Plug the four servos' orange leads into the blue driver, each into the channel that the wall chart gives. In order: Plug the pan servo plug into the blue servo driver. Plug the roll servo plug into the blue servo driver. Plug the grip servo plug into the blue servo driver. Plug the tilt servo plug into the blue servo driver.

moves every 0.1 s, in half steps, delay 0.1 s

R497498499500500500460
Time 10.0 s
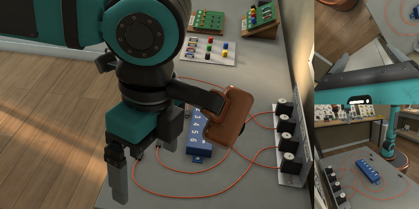C537 R497599343500600500556500583110

R497498504500502500460
R498502510501506502460
R499514534505516506460
R502528566510530511460
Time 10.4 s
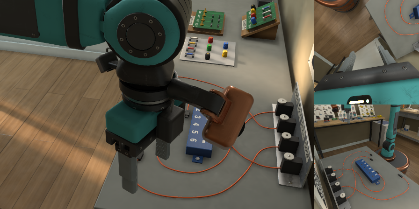C537 R497600344499600500558500581058

R505548603514544515475
R508566635517554516500
R509582655520560517500
R508588666523562515500
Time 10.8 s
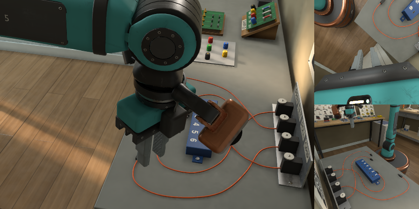C537 R499608361493599509577500564022

R507590669525562514500
R508590671529562512500
R508592662530562510500
R507590647529562508500
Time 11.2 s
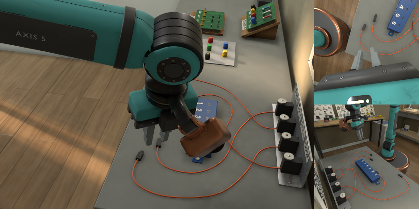C537 R501624389491596526594500533022

R503580617529560503500
R500566580528556502500
R500548545522546500500
R499528521515532499500
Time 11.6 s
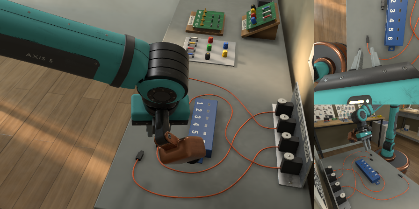C537 R502637408500591542600500501022

R499514507508518498500
hold
hold
hold
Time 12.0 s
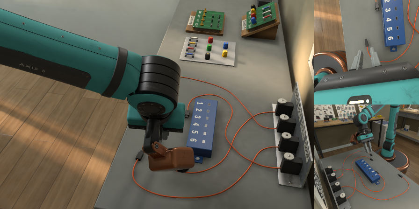C537 R503640410505589546599500490022

hold
hold
hold
R497496499
R495494498
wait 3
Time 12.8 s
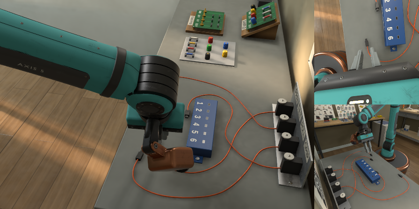C537 R502640409505589546599500490022

R498498501
R499504503
R499512507
R501528515502502499500
R501540524
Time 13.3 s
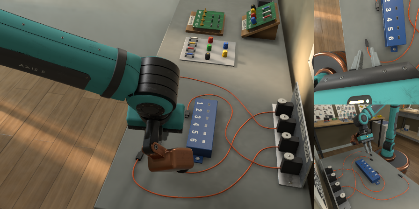C537 R502642410505589546599500490022

R501550529
R501552529
R501542524500500500500
R499528516
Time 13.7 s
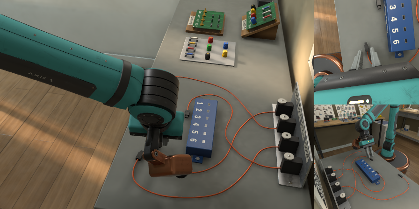C537 R503650415505588547599500489022

R500514509
hold
R498500501
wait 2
R498498501500500500478
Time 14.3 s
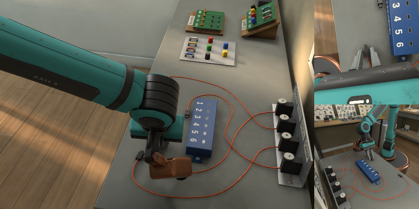C537 R503653416505588547599500489022

hold
R498500501
hold
R497498499
R497492499
R497482499
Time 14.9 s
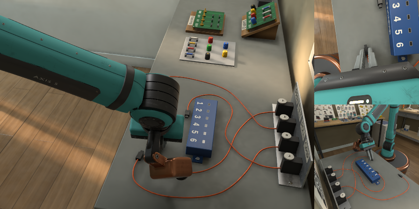C537 R503653416505588547599500489011

R497464499497496499500
R496450502491488500500
R498442505482476500500
R500442509470462499500
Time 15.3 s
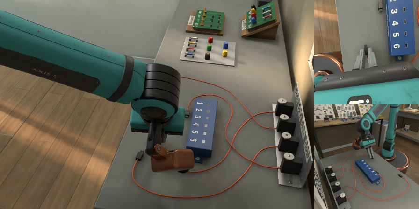C537 R503649416504589545600500491011

R502442513461446498500
R501450515452436493500
R502462517447432489500
R505476518445432481500
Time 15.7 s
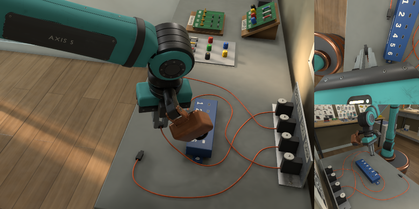C537 R504640418496596526598499518011

R511486517446432473500
R523492515447432466500
R536496513449434461500
R550498510451436456500
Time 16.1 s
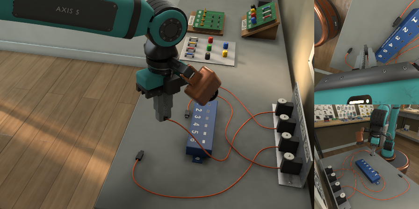C537 R506637421504600494583499556011

R557498507454438449500
R562496502458440443500
R562496498462442438500
R558496495467448436500
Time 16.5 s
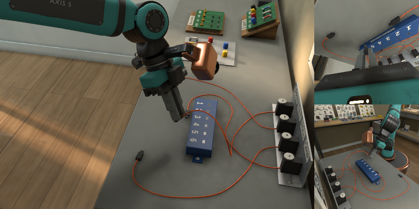C537 R517637422541587473554500584011

R553498493475454437500
R548500493479460441500
R542504494485466449500
R536508495490472458500
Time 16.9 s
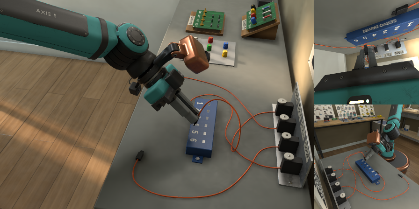C537 R526637421574562476531501595011

R522510495495480469500
R512512496
R504510498
R502508499500498496500
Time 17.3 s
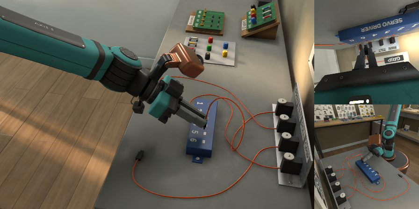C537 R530639420586548483520500598011

R499506498
R497504499
hold
hold
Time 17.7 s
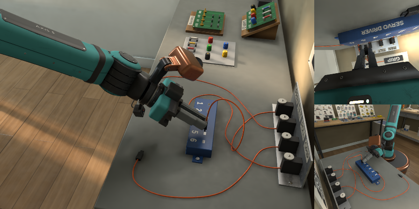C537 R531640420587547483520500598011

hold
R497498499
R499502498
R499506498
R500510500
R498510501
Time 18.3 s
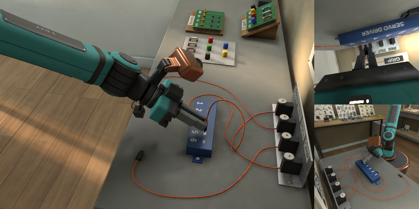C537 R531641420586547483520499598011

R498508501
R497506499
R498504501
R497504504
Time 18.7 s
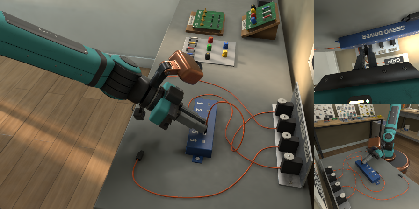C537 R531643420587547483520499598011

hold
R497504499
R498504496501500502500
R497504495
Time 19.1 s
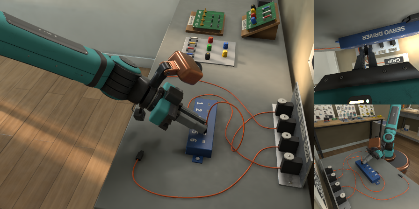C537 R531643420587546482520500598011

R497504495
R496506497
R498508501
R498512501
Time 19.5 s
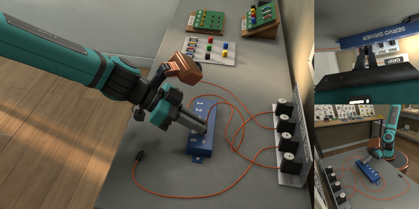C537 R531643420587546483520499598011

R498514501
R498514501
hold
R497504499
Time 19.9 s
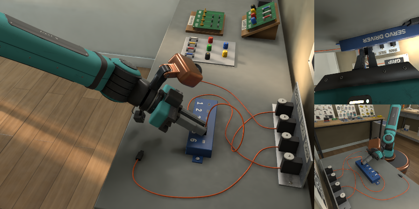C537 R531645420587546482520500598011

R497502499
R497498499
R497496499
hold
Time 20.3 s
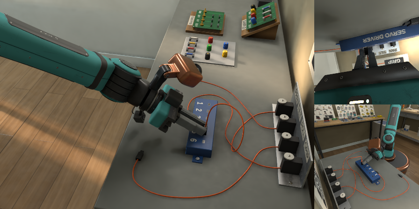C537 R531645420587546482520500598011

hold
R497494499500500500510
R497496499500500500508
hold
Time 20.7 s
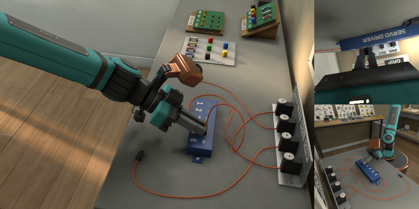C537 R531645420586547482520500598019

hold
hold
R494494501
R486494503
R465490506
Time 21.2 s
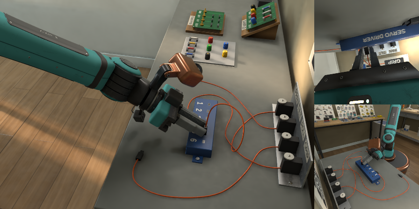C537 R530644420586547482520500598019

R440486510501500502500
R418482515502504508500
R403480516504510516500
R398480516507518528500
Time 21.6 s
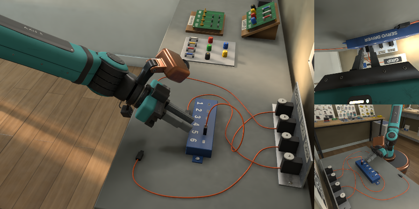C537 R521642422585549482521500598019

R398480511511526539503
R401484503517536552500
R402486498524546560500
R418492488531554565500
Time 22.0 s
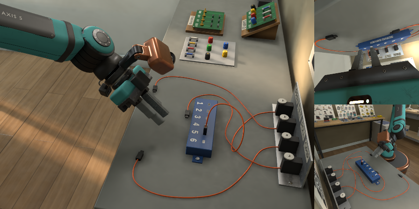C537 R504640424569568474537499593022

R437492478537558564500
R460494469541562560500
R475496463543564554500
R484496459546566546500
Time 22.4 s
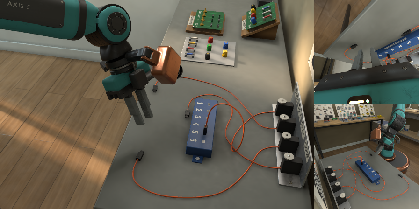C537 R495639420532591474566498575022

R489496456548568541500
R490496454551570535500
R490498454552572527500
R490504454553574520500
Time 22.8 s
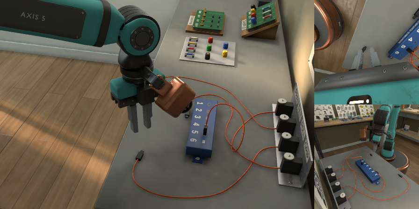C537 R493639413503600496590499544022

R488508454553574516500
R490514458554574509500
R492516462550572502500
R493516468544566498500
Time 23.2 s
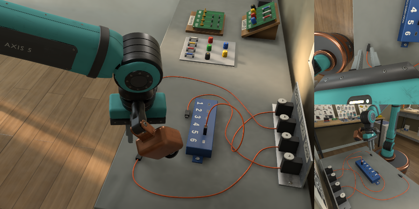C537 R491641406500596527600500502022

R494516474536556495500
R495514482524540495500
R496510488513524495500
R497504495507512496500
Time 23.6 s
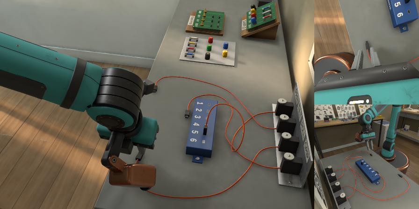C537 R491644402513589543596500471022

hold
R497498499
hold
hold
hold
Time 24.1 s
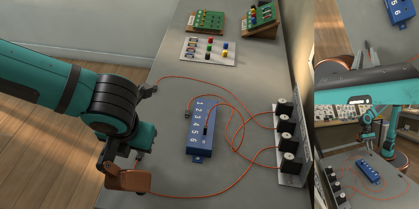C537 R491645401515588545595500468022

R500506504
R502516508
R505530515
R505538520
R505538520
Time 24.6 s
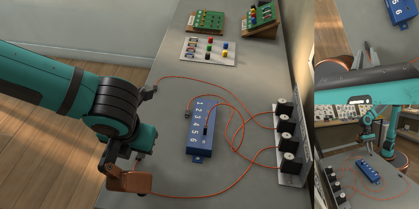C537 R491647402515588545595500468022

R504530516
R501518511500500500500
hold
hold
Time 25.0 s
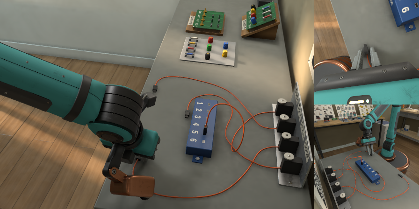C537 R492653405515588545595500468022

R498500501500500500478
R498498501
R498494501
R498488501
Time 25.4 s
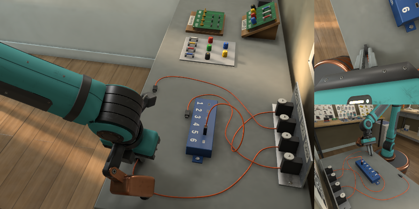C537 R492653405515588544595500468011

R498472501500498500500
R498458501496494502500
R499446503490484503500
R499442507482470505500
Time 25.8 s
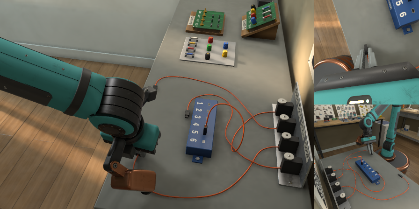C537 R492650405514589544595500469011

R500440513473454505500
R500444518463442503500
R502456521455434500500
R504470525449430497500
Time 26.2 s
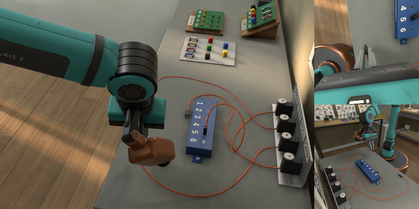C537 R493639408502595531600499496011

R511484526448428490500
R520490526448430486500
R532496524449430479500
R547496521449432474500
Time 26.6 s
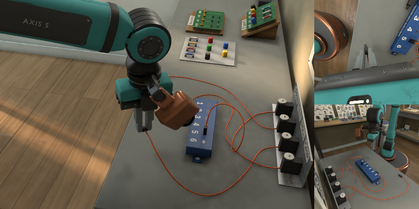C537 R494637411499600504595499532011

R558498518452432466500
R568496515453434461500
R573496512457434455500
R576496509459436449500
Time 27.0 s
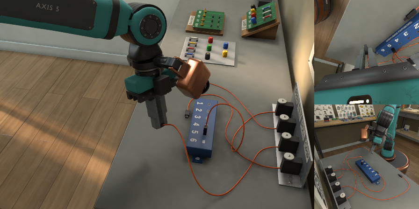C537 R505637415523594476571500570011

R575498502462440443500
R572496497467442438500
R566498493474448439500
R556498492480456443500
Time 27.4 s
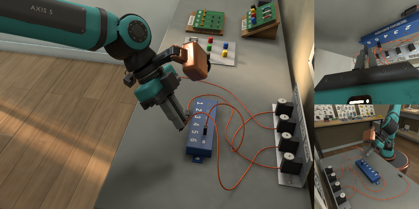C537 R519637415559575471543501590011

R548502493485464449500
R541506493490472458500
R530510494494478470500
R518512495497486481500
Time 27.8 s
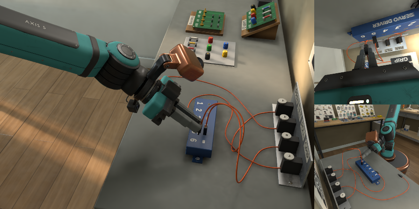C537 R527637414582553479524500597011

R507512496
R502510499500498496500
R499508498
hold
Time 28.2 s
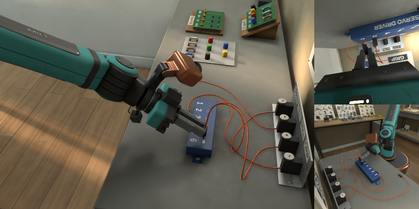C537 R529640413586547483520500598011

hold
R497500499
hold
hold
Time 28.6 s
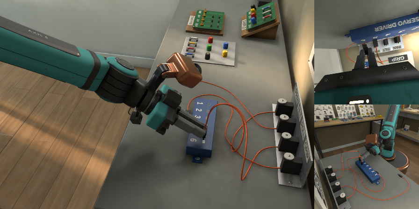C537 R529640413586547482520500598011

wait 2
R499502498
R499506498
R499510498
R499508498
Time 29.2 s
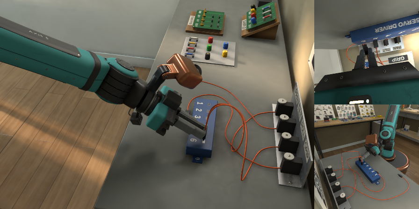C537 R529641413586547482520500598011

R497508499
R498506501
hold
R500504504
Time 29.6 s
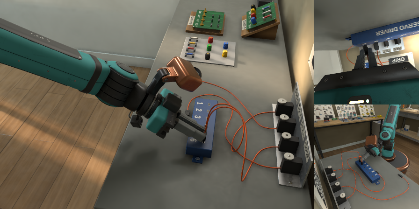C537 R529643413587547482520500598011

R499502503
R497502499
R497504495
hold
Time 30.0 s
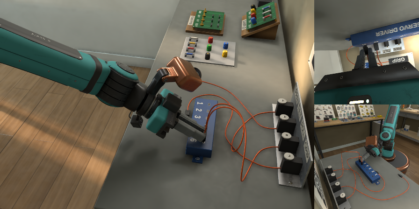C537 R529643413587547482520500598011

hold
R497506499
R498510501
R498514501
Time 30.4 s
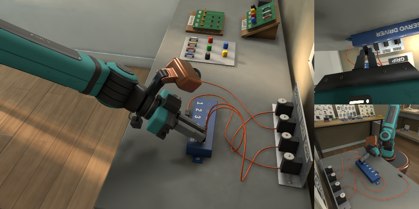C537 R529643413587547483520499598011

R498514501
R498510501
R498506501
R497502499
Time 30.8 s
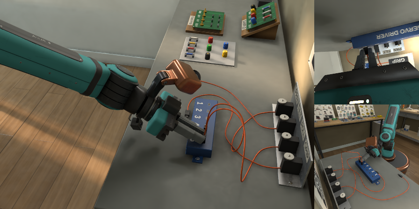C537 R529644413587546482520500598011

R499498498
R499496498
R497494499
hold
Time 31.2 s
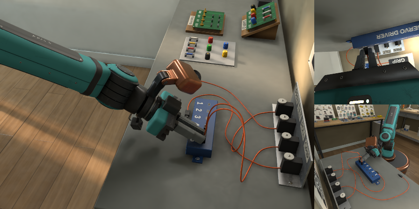C537 R529644413586547482520500598011

hold
hold
hold
R498494501499500498510
R498494501499500498508
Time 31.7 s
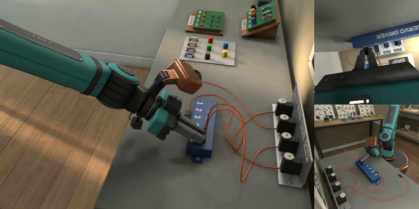C537 R529644413586548482520500598011

hold
hold
R497498499
R493496499
R487494502
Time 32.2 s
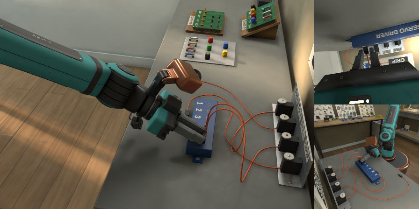C537 R529644413586547482520500598019

R475488504502500504500
R465486506503500510500
R458484510505500522500
R456486515506500533500
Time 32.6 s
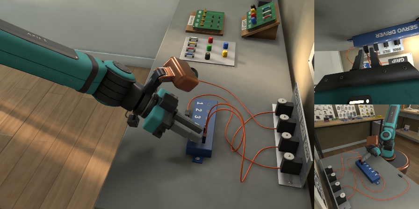C537 R526643414586549482520500598019

R459488530508500543500
R465492547509498549500
R471496562510498551520
R473502574512498559500
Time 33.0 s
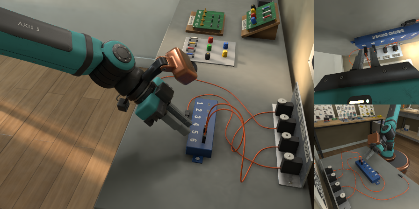C537 R520641418573566484521500598019

R475504589514498567500
R479506600516498577500
R490512608518498585500
R503512604518498585500
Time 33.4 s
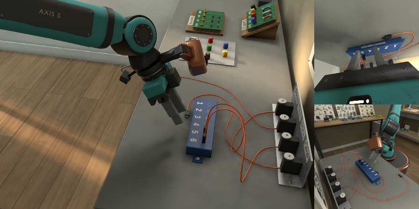C537 R517642431545589490520501598039

R526510579514498571500
R540504547509498549500
R532500520505500527500
R516498505504500512500
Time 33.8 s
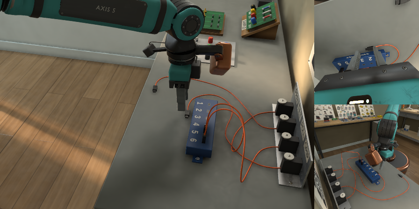C537 R520644445505600499518500598039

hold
R499498498
hold
hold
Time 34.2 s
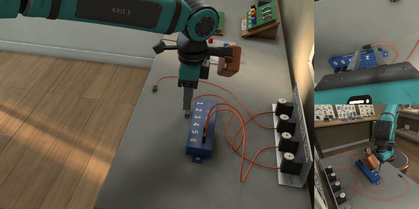C537 R522644446500600500518500598039

hold
R497504499
R497514499500502500500
R498528501
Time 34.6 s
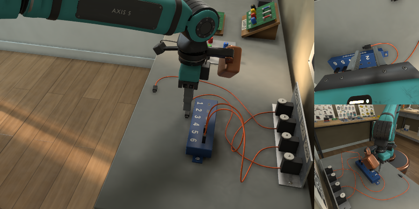C537 R522645446500600500518500598039

R498538501
R498538501
R497532499500500500461
R497518499
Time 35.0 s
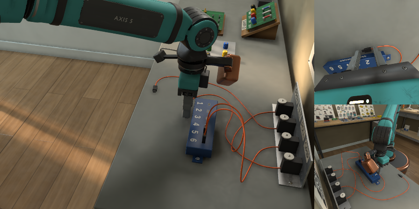C537 R522651446500600500519500598039

hold
hold
hold
R494504501
R487504502
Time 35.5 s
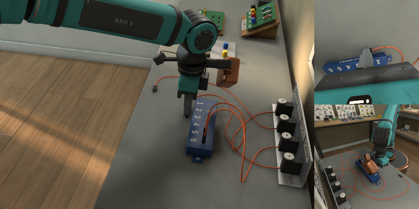C537 R522652446500600500519500598000

R478504505
R470504506
R469504505
R477504503500500500539
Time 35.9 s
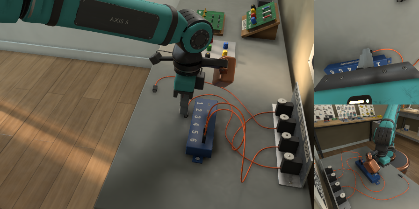C537 R519652446500600500519500598000

R483504502
hold
hold
R498500501
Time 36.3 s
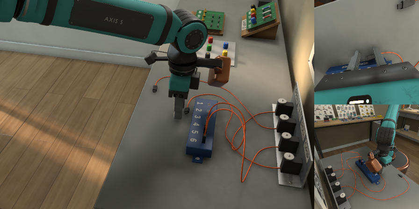C537 R517653447500600500519500598039

R497488499
R497482499
R497472499501496502500
R498464501500488504483
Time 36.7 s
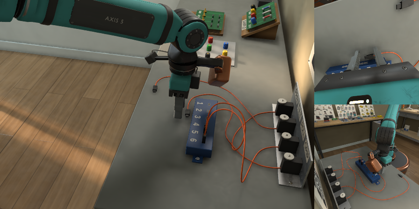C537 R517652447500600500519500598039

R499458503500468509500
R499460507499446516500
R500472509498428523500
R501482511497418526500
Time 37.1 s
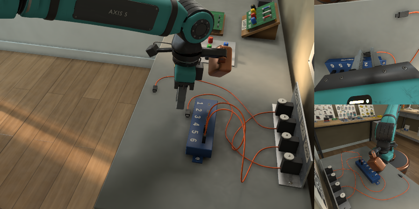C537 R517646448494600499499501600022

R502492513494414528500
R500496513490412525500
R500498513486412525500
R500496513482410522500
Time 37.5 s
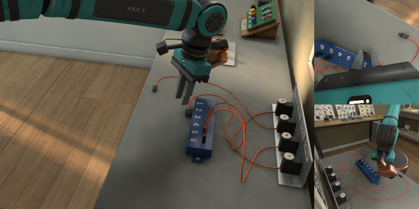C537 R518645450482598489451501587022

R500496513480410522500
R499496512478412518500
R500498509478416514500
R499496507479426511500
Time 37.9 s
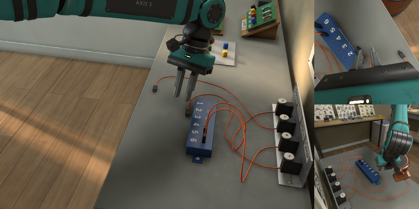C537 R518645452482593468414501551022

R499496503483444506500
R499498503488464504500
R498498501494482501500
hold
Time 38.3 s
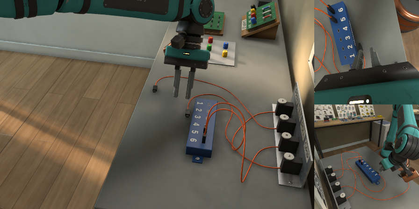C537 R519645453490589455402500521022

hold
R497496499
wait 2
R497496499502504499517
R499494498504512500500
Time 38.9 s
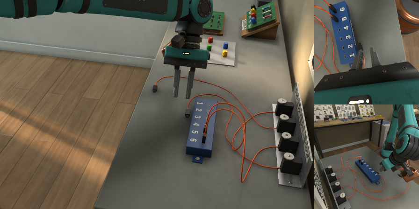C537 R518645453491588454402500520022

R500492496510532497500
R503490492515552495500
R503488487520570490500
R504488487522580486500
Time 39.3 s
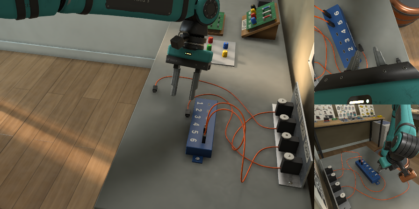C537 R519644452484591462408500539039

R506488486523586484500
R508490485522586482500
R508492485519586479500
R508496485515586477500
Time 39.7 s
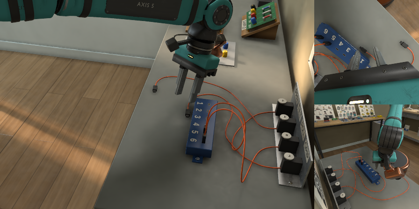C537 R520642450480596483437500578039

R506502486511588474500
R504502487509586473500
R502506490506582472500
R502504495503574474500
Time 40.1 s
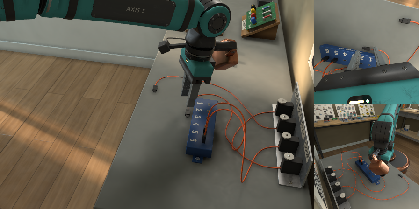C537 R522643447489599497483501599039

R499504498502556481500
R499502498500536487500
hold
hold
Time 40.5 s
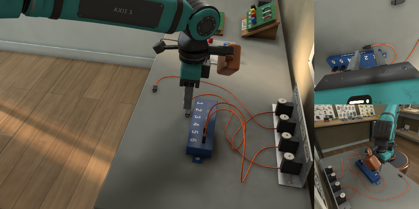C537 R522644447499600500513500599039

hold
hold
R498504501
R498514501
R498530501
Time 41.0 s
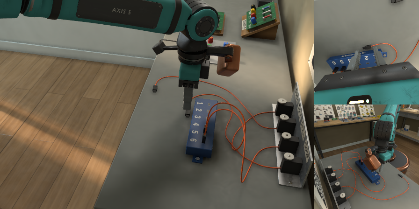C537 R522645447500600500516500599039

R497538499500502500500
R497538499
R497530499
R497518499
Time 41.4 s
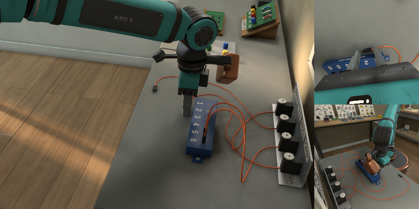C537 R522651447500600500516500599039

hold
hold
hold
hold
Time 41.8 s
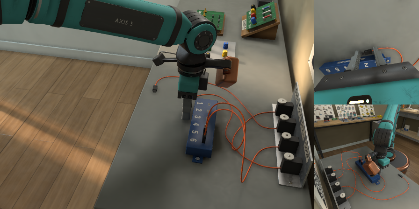C537 R522653447500600500516500599039

R497498499500500500461
hold
hold
hold
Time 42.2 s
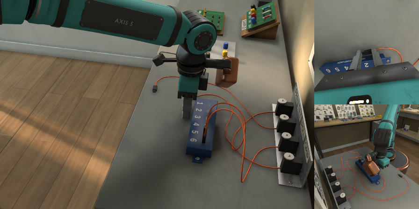C537 R522653447500600500516500599029

hold
R494498501
R487498502
R478498505
R473498505
R473496505
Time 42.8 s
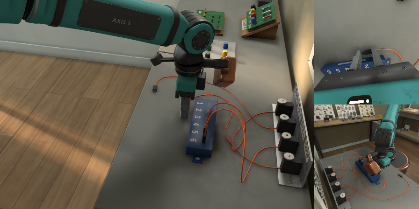C537 R520653447500600500516500599029

R479496502
R485496501
hold
hold
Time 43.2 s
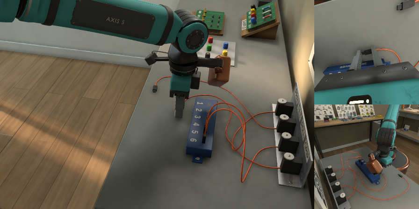C537 R517653448500600500516500599029

hold
R498496501500500500510
hold
R497498499
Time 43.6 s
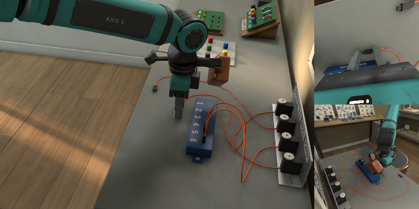C537 R517653448500600500516500599039

R497498499
hold
R497492499
R497484499500498500500
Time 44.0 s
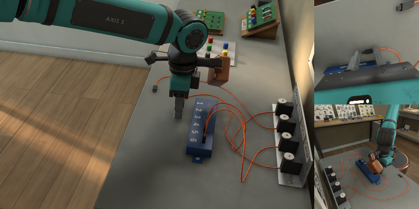C537 R517653448500600500516500599039

R498472501501494502500
R498464501502486504500
R499460503500468509500
R500460504499448516483
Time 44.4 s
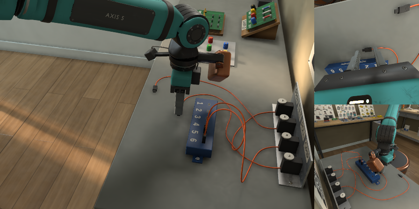C537 R517650448499600500513500599039

R500470509497430521500
R502482513495418525500
R500492513493412526500
R500496513489410526500
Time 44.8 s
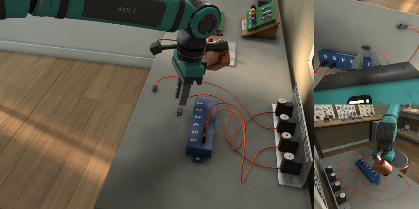C537 R517645450487599495471501596022

R500496513486412525500
R501496515482412522500
R502498513480412522500
R501498511478412518500
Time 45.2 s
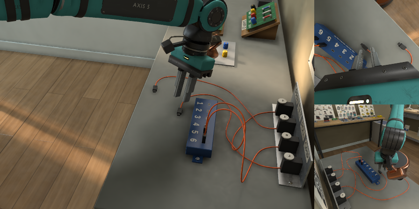C537 R518645452480596481432501573022

R500498509476416514500
R499496507478424509500
R498496505482444505500
R499496503488464504500
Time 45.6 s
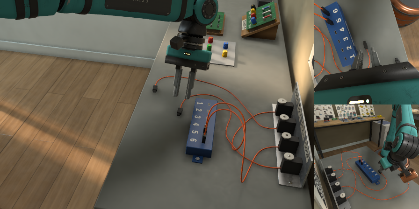C537 R518645453488590458404500528022

R499496498494482501500
hold
hold
hold
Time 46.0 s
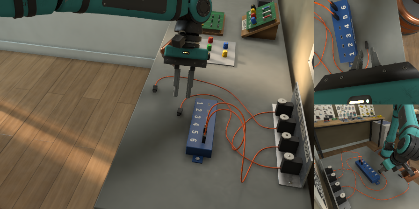C537 R519645453492588454401500516022

R496506497500504500500
R496516493500510500500
R495530487500514500500
R495538480500514500500
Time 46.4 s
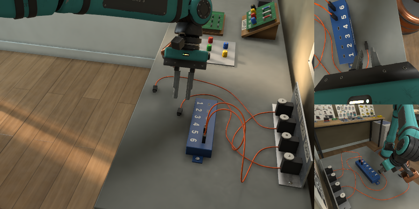C537 R518646453491588454402500518022

R494538479
R495530480
R496518488
hold
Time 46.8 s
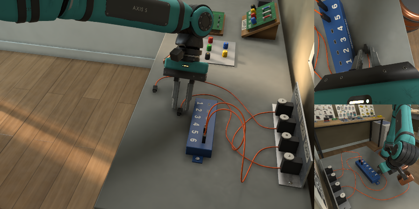C537 R518653450488588454403500524022

hold
hold
R497500499500500500478
hold
hold
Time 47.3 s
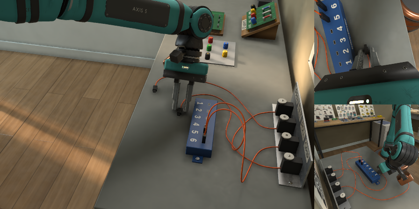C537 R518653450489588454403500524011

hold
R496498497
R496494497
R496482497
R497464499502504499500
R497450499508510498500
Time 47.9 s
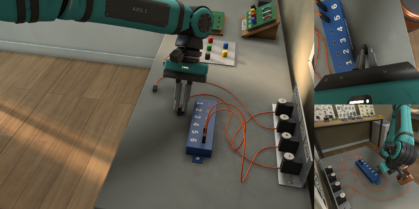C537 R518652449488588454403500524011

R496442497515522495500
R496438493524536490500
R494438488533550486500
R494448483539560480500
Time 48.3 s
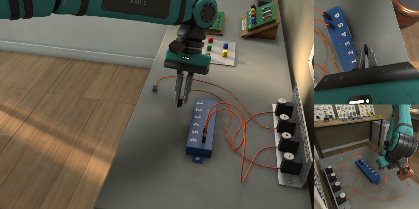C537 R518644449486592462406500534011

R495462480545566473500
R496476479545568466500
R498486479542568459500
R504492478539568453500
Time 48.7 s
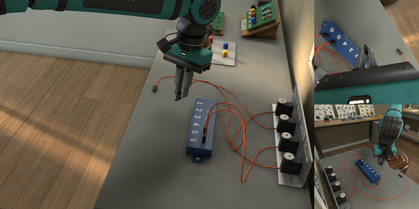C537 R517638446491599489425500566011

R512496476536568448500
R520496474532566443500
R527496473527564439500
R531496473521558435500
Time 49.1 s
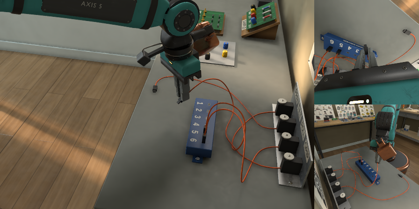C537 R519637442519598508457501590011

R530498476515554436500
R530498480511546438500
R529498486507540443500
R529496490502534447500
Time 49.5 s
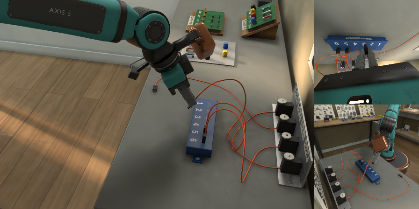C537 R525637437554584505489501599011

R529498492500530451500
R529498496498528452500
R528502497497526454500
R524502499494522458500
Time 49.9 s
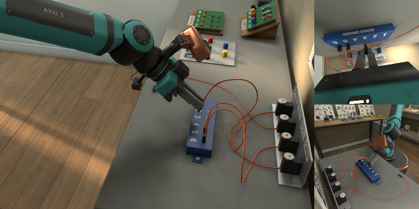C537 R529637435573568495506500600011

R517504498496516466500
R509506500497510477500
R503508501
R500508500
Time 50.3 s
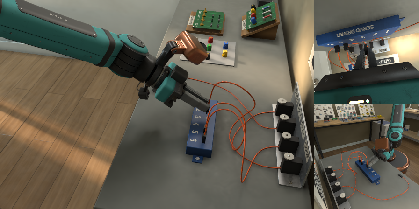C537 R533639435586549483519500598011

R500506500
R497504499
hold
hold
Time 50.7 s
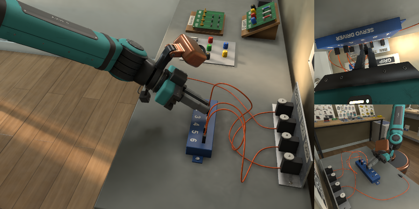C537 R534640435586547482520500598011

hold
hold
R499498498
R499504498
R499508498
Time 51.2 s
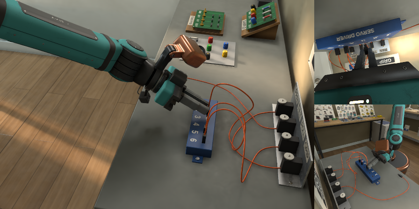C537 R534640435586547483520500598011

R499510498
R497510499
R497508499
R498506501
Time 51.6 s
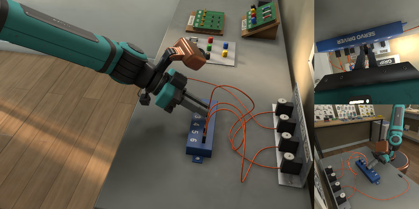C537 R534642435586547483520500598011

R499504503
R500504504
R498504501
R498504496
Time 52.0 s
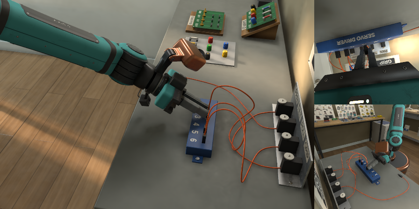C537 R534643435587547482520500598011

R497504495
R498504492
R498506496
R497508499
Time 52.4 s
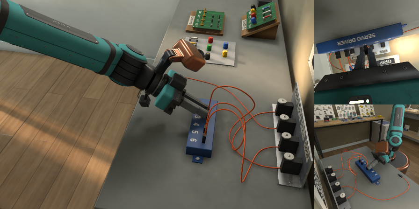C537 R534643435587546483519499598011

R498512501
R498514501
R500514500
R499508498
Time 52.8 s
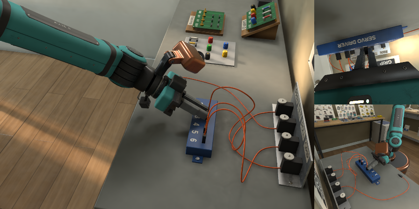C537 R534644435587546483520500598011

R499506498
R499502498
R499498498
R499496498
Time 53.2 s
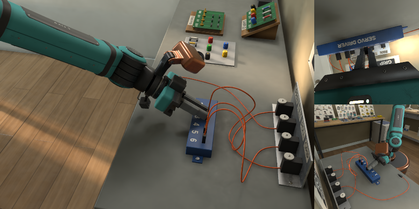C537 R534644435587546483520500598011

hold
hold
hold
R497496499500500500510
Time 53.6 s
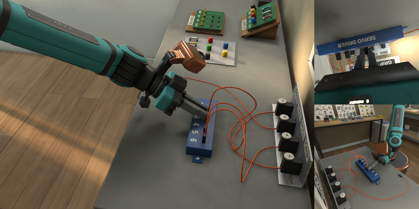C537 R534644435586547483520500598011

R497496499499500498508
hold
R498496501
R496496500500500500500
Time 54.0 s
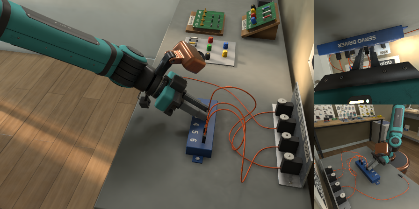C537 R534644435587547483520500598019

R489494501
R473492505
R446488509501500502500
R420484516501498506500
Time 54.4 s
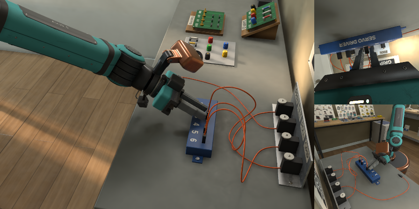C537 R532644435587547483520500598019

R398480520503492514500
R387480524504486525500
R380478529505478536500
R384480536505472545503
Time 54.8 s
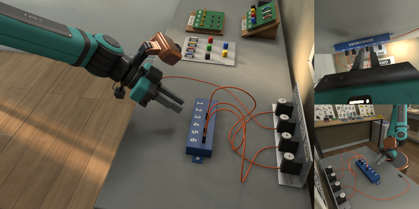C537 R515641439583555487515500599019

R395482544503466550500
R412486551501462551500
R440492555498458553500
R467494555496456554500
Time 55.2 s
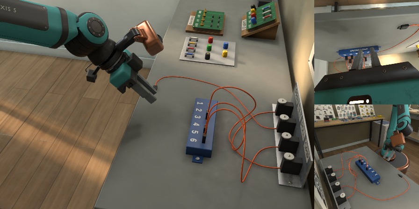C537 R499639446566575501496501600022

R486496556490450556500
R498496562486442561500
R504496565480436562500
R509496567475432562500
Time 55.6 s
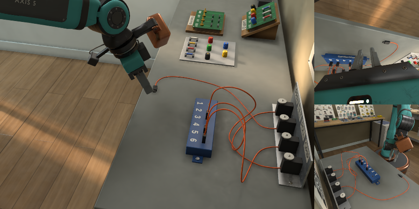C537 R497639455536593510468502595022

R511498566469428558500
R511500566464426554500
R511504566459426548500
R510510564455424540500
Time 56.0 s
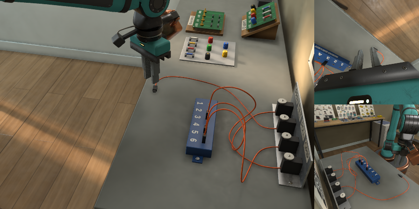C537 R499639466502600500432501573022

R510514560452424533500
R510518555451426527500
R508520547454432521500
R507520537463444515500
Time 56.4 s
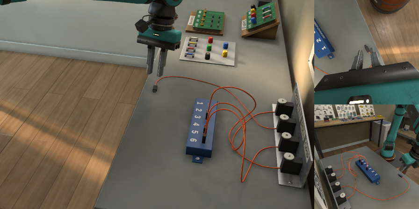C537 R501641476490595471407501537022

R504514525472458507500
R500510513482474505500
R499504507490486503500
R499502503
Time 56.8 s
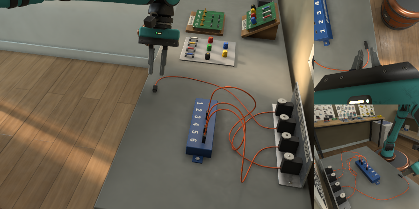C537 R502644480493589455401500514022

hold
hold
R497504495499500498500
R497514490
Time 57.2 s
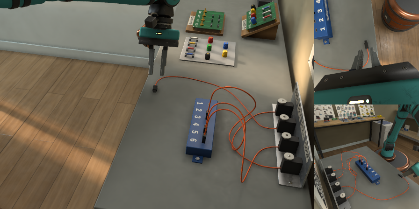C537 R502645481494588454401499512022

R495528482
R495538478502498499500
R495538478
R495530482
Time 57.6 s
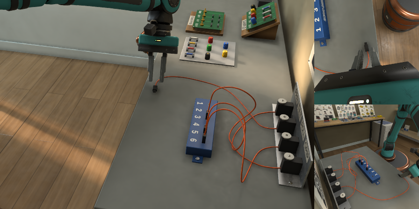C537 R501650478494588453401500512022

R496518488500500500500
R497508495
hold
hold
R497500499500500500478
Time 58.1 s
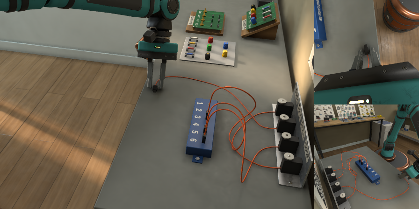C537 R501653476495588454401500512022

hold
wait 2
R499498498
R499494498
R499482498
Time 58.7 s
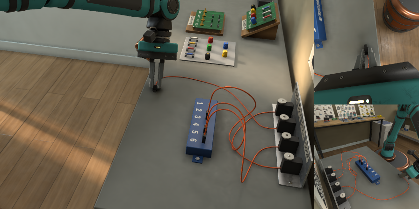C537 R501653476494588454401500512011

R496466497502504499500
R496450496506510499500
R495442491514522497500
R495438482524536495500
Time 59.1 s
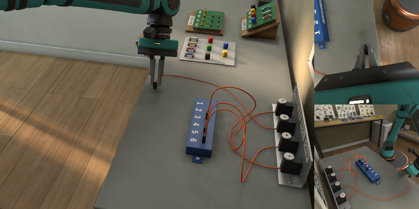C537 R501649476494589455401500514011

R493440472533552490500
R490448462541564484500
R488462454545570477500
R493476450546572472500
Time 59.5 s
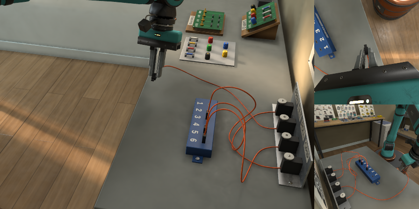C537 R501641473489594469406500534011

R498486447544572467500
R512492444543570460500
R528496441540570455500
R547496438535568449500
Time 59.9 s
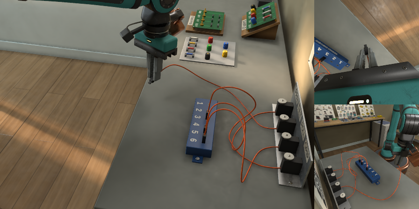C537 R500637463501600500432501573011

R560496436530568444500
R569498436525564438500
R571498441519562436500
R571498450513556437500
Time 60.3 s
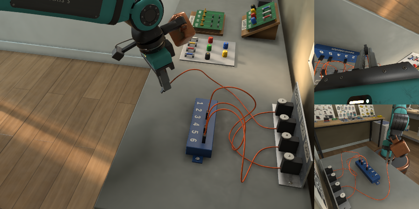C537 R510637453533594512467500594011

R569496463508548440500
R567496473505540444500
R567498482500536446500
R567498486499532449500
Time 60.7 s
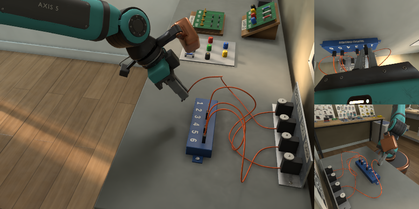C537 R521637445564576502497500600011

R563502491495528451500
R553502493495524455500
R538504496495518464500
R522506500496512475500
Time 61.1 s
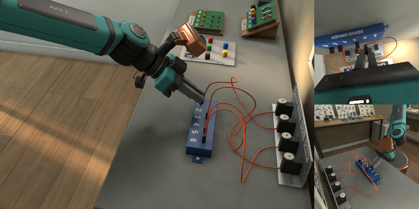C537 R532638442582557488515500599011

R511508499
R504508500
R500506500
hold
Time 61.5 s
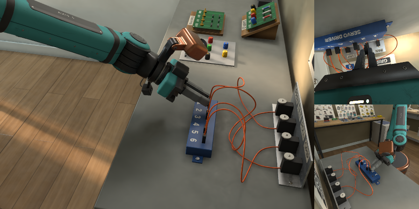C537 R535640442586547483520500598011

hold
hold
hold
R498502501
R498506501
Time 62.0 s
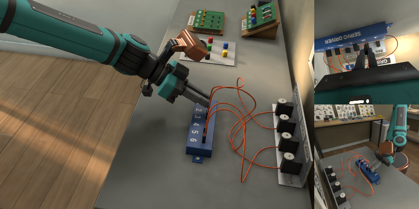C537 R535640442586547483520500598011

R498510501
R497510499499500498500
R497510499
R497508499
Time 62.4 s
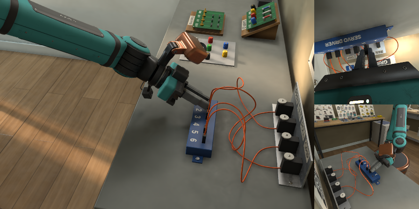C537 R535642442587547482520500598011

R498506501
R499504503
hold
R498506501
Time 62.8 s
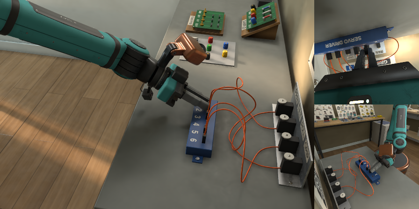C537 R535643442587546482520500598011

R498506496
R497506495
hold
R498508496
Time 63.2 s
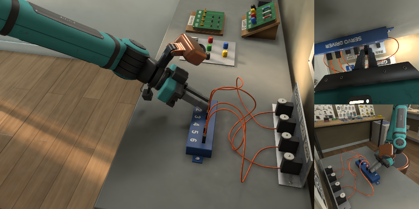C537 R535643442587546482520500598011

R498510501
R498512501
R498514501
R498514501
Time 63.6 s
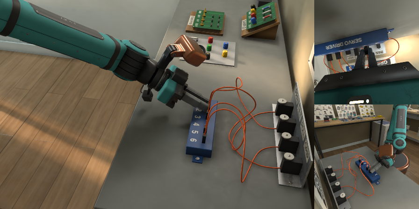C537 R535644442587546482520500598011

hold
R497506499
R497502499
R497498499
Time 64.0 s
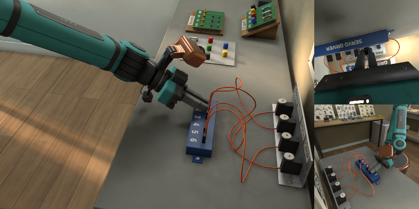C537 R535644442587545482520500598011

R497496499
hold
hold
R497496499500500500510
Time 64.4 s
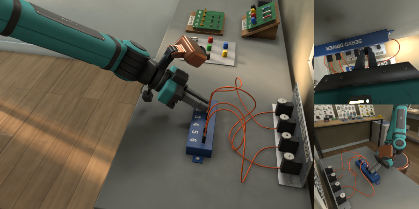C537 R535644442587547482520500598011

R497496499500500500508
hold
R494496501
R487494502
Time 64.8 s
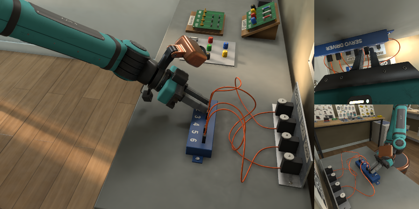C537 R535644442587547482520500598019

R469484505
R448466508
R432446512502500504500
R424430514502500508511
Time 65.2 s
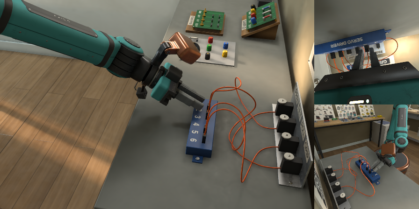C537 R530642443587547482520500598019

R426422513504500512500
R432420512503500514500
R449430510502500513500
R468450507501500511500
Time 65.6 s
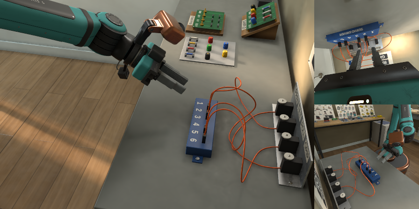C537 R520631445584551483520500598030

R484470504
R494484501502500504500
hold
hold
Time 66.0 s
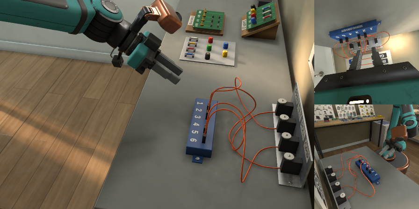C537 R516624447581556483520500598030

hold
hold
hold
hold
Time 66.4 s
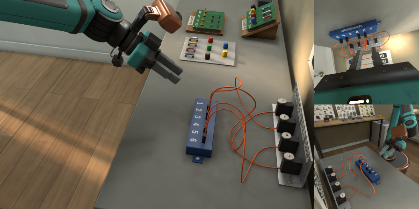C537 R516624446581556484520500598030

hold
hold
hold
hold
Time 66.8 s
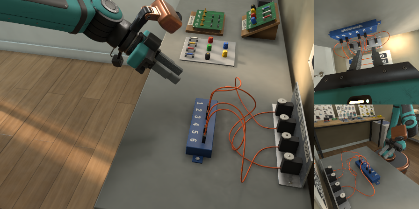C537 R516624446581556484520500598030

done
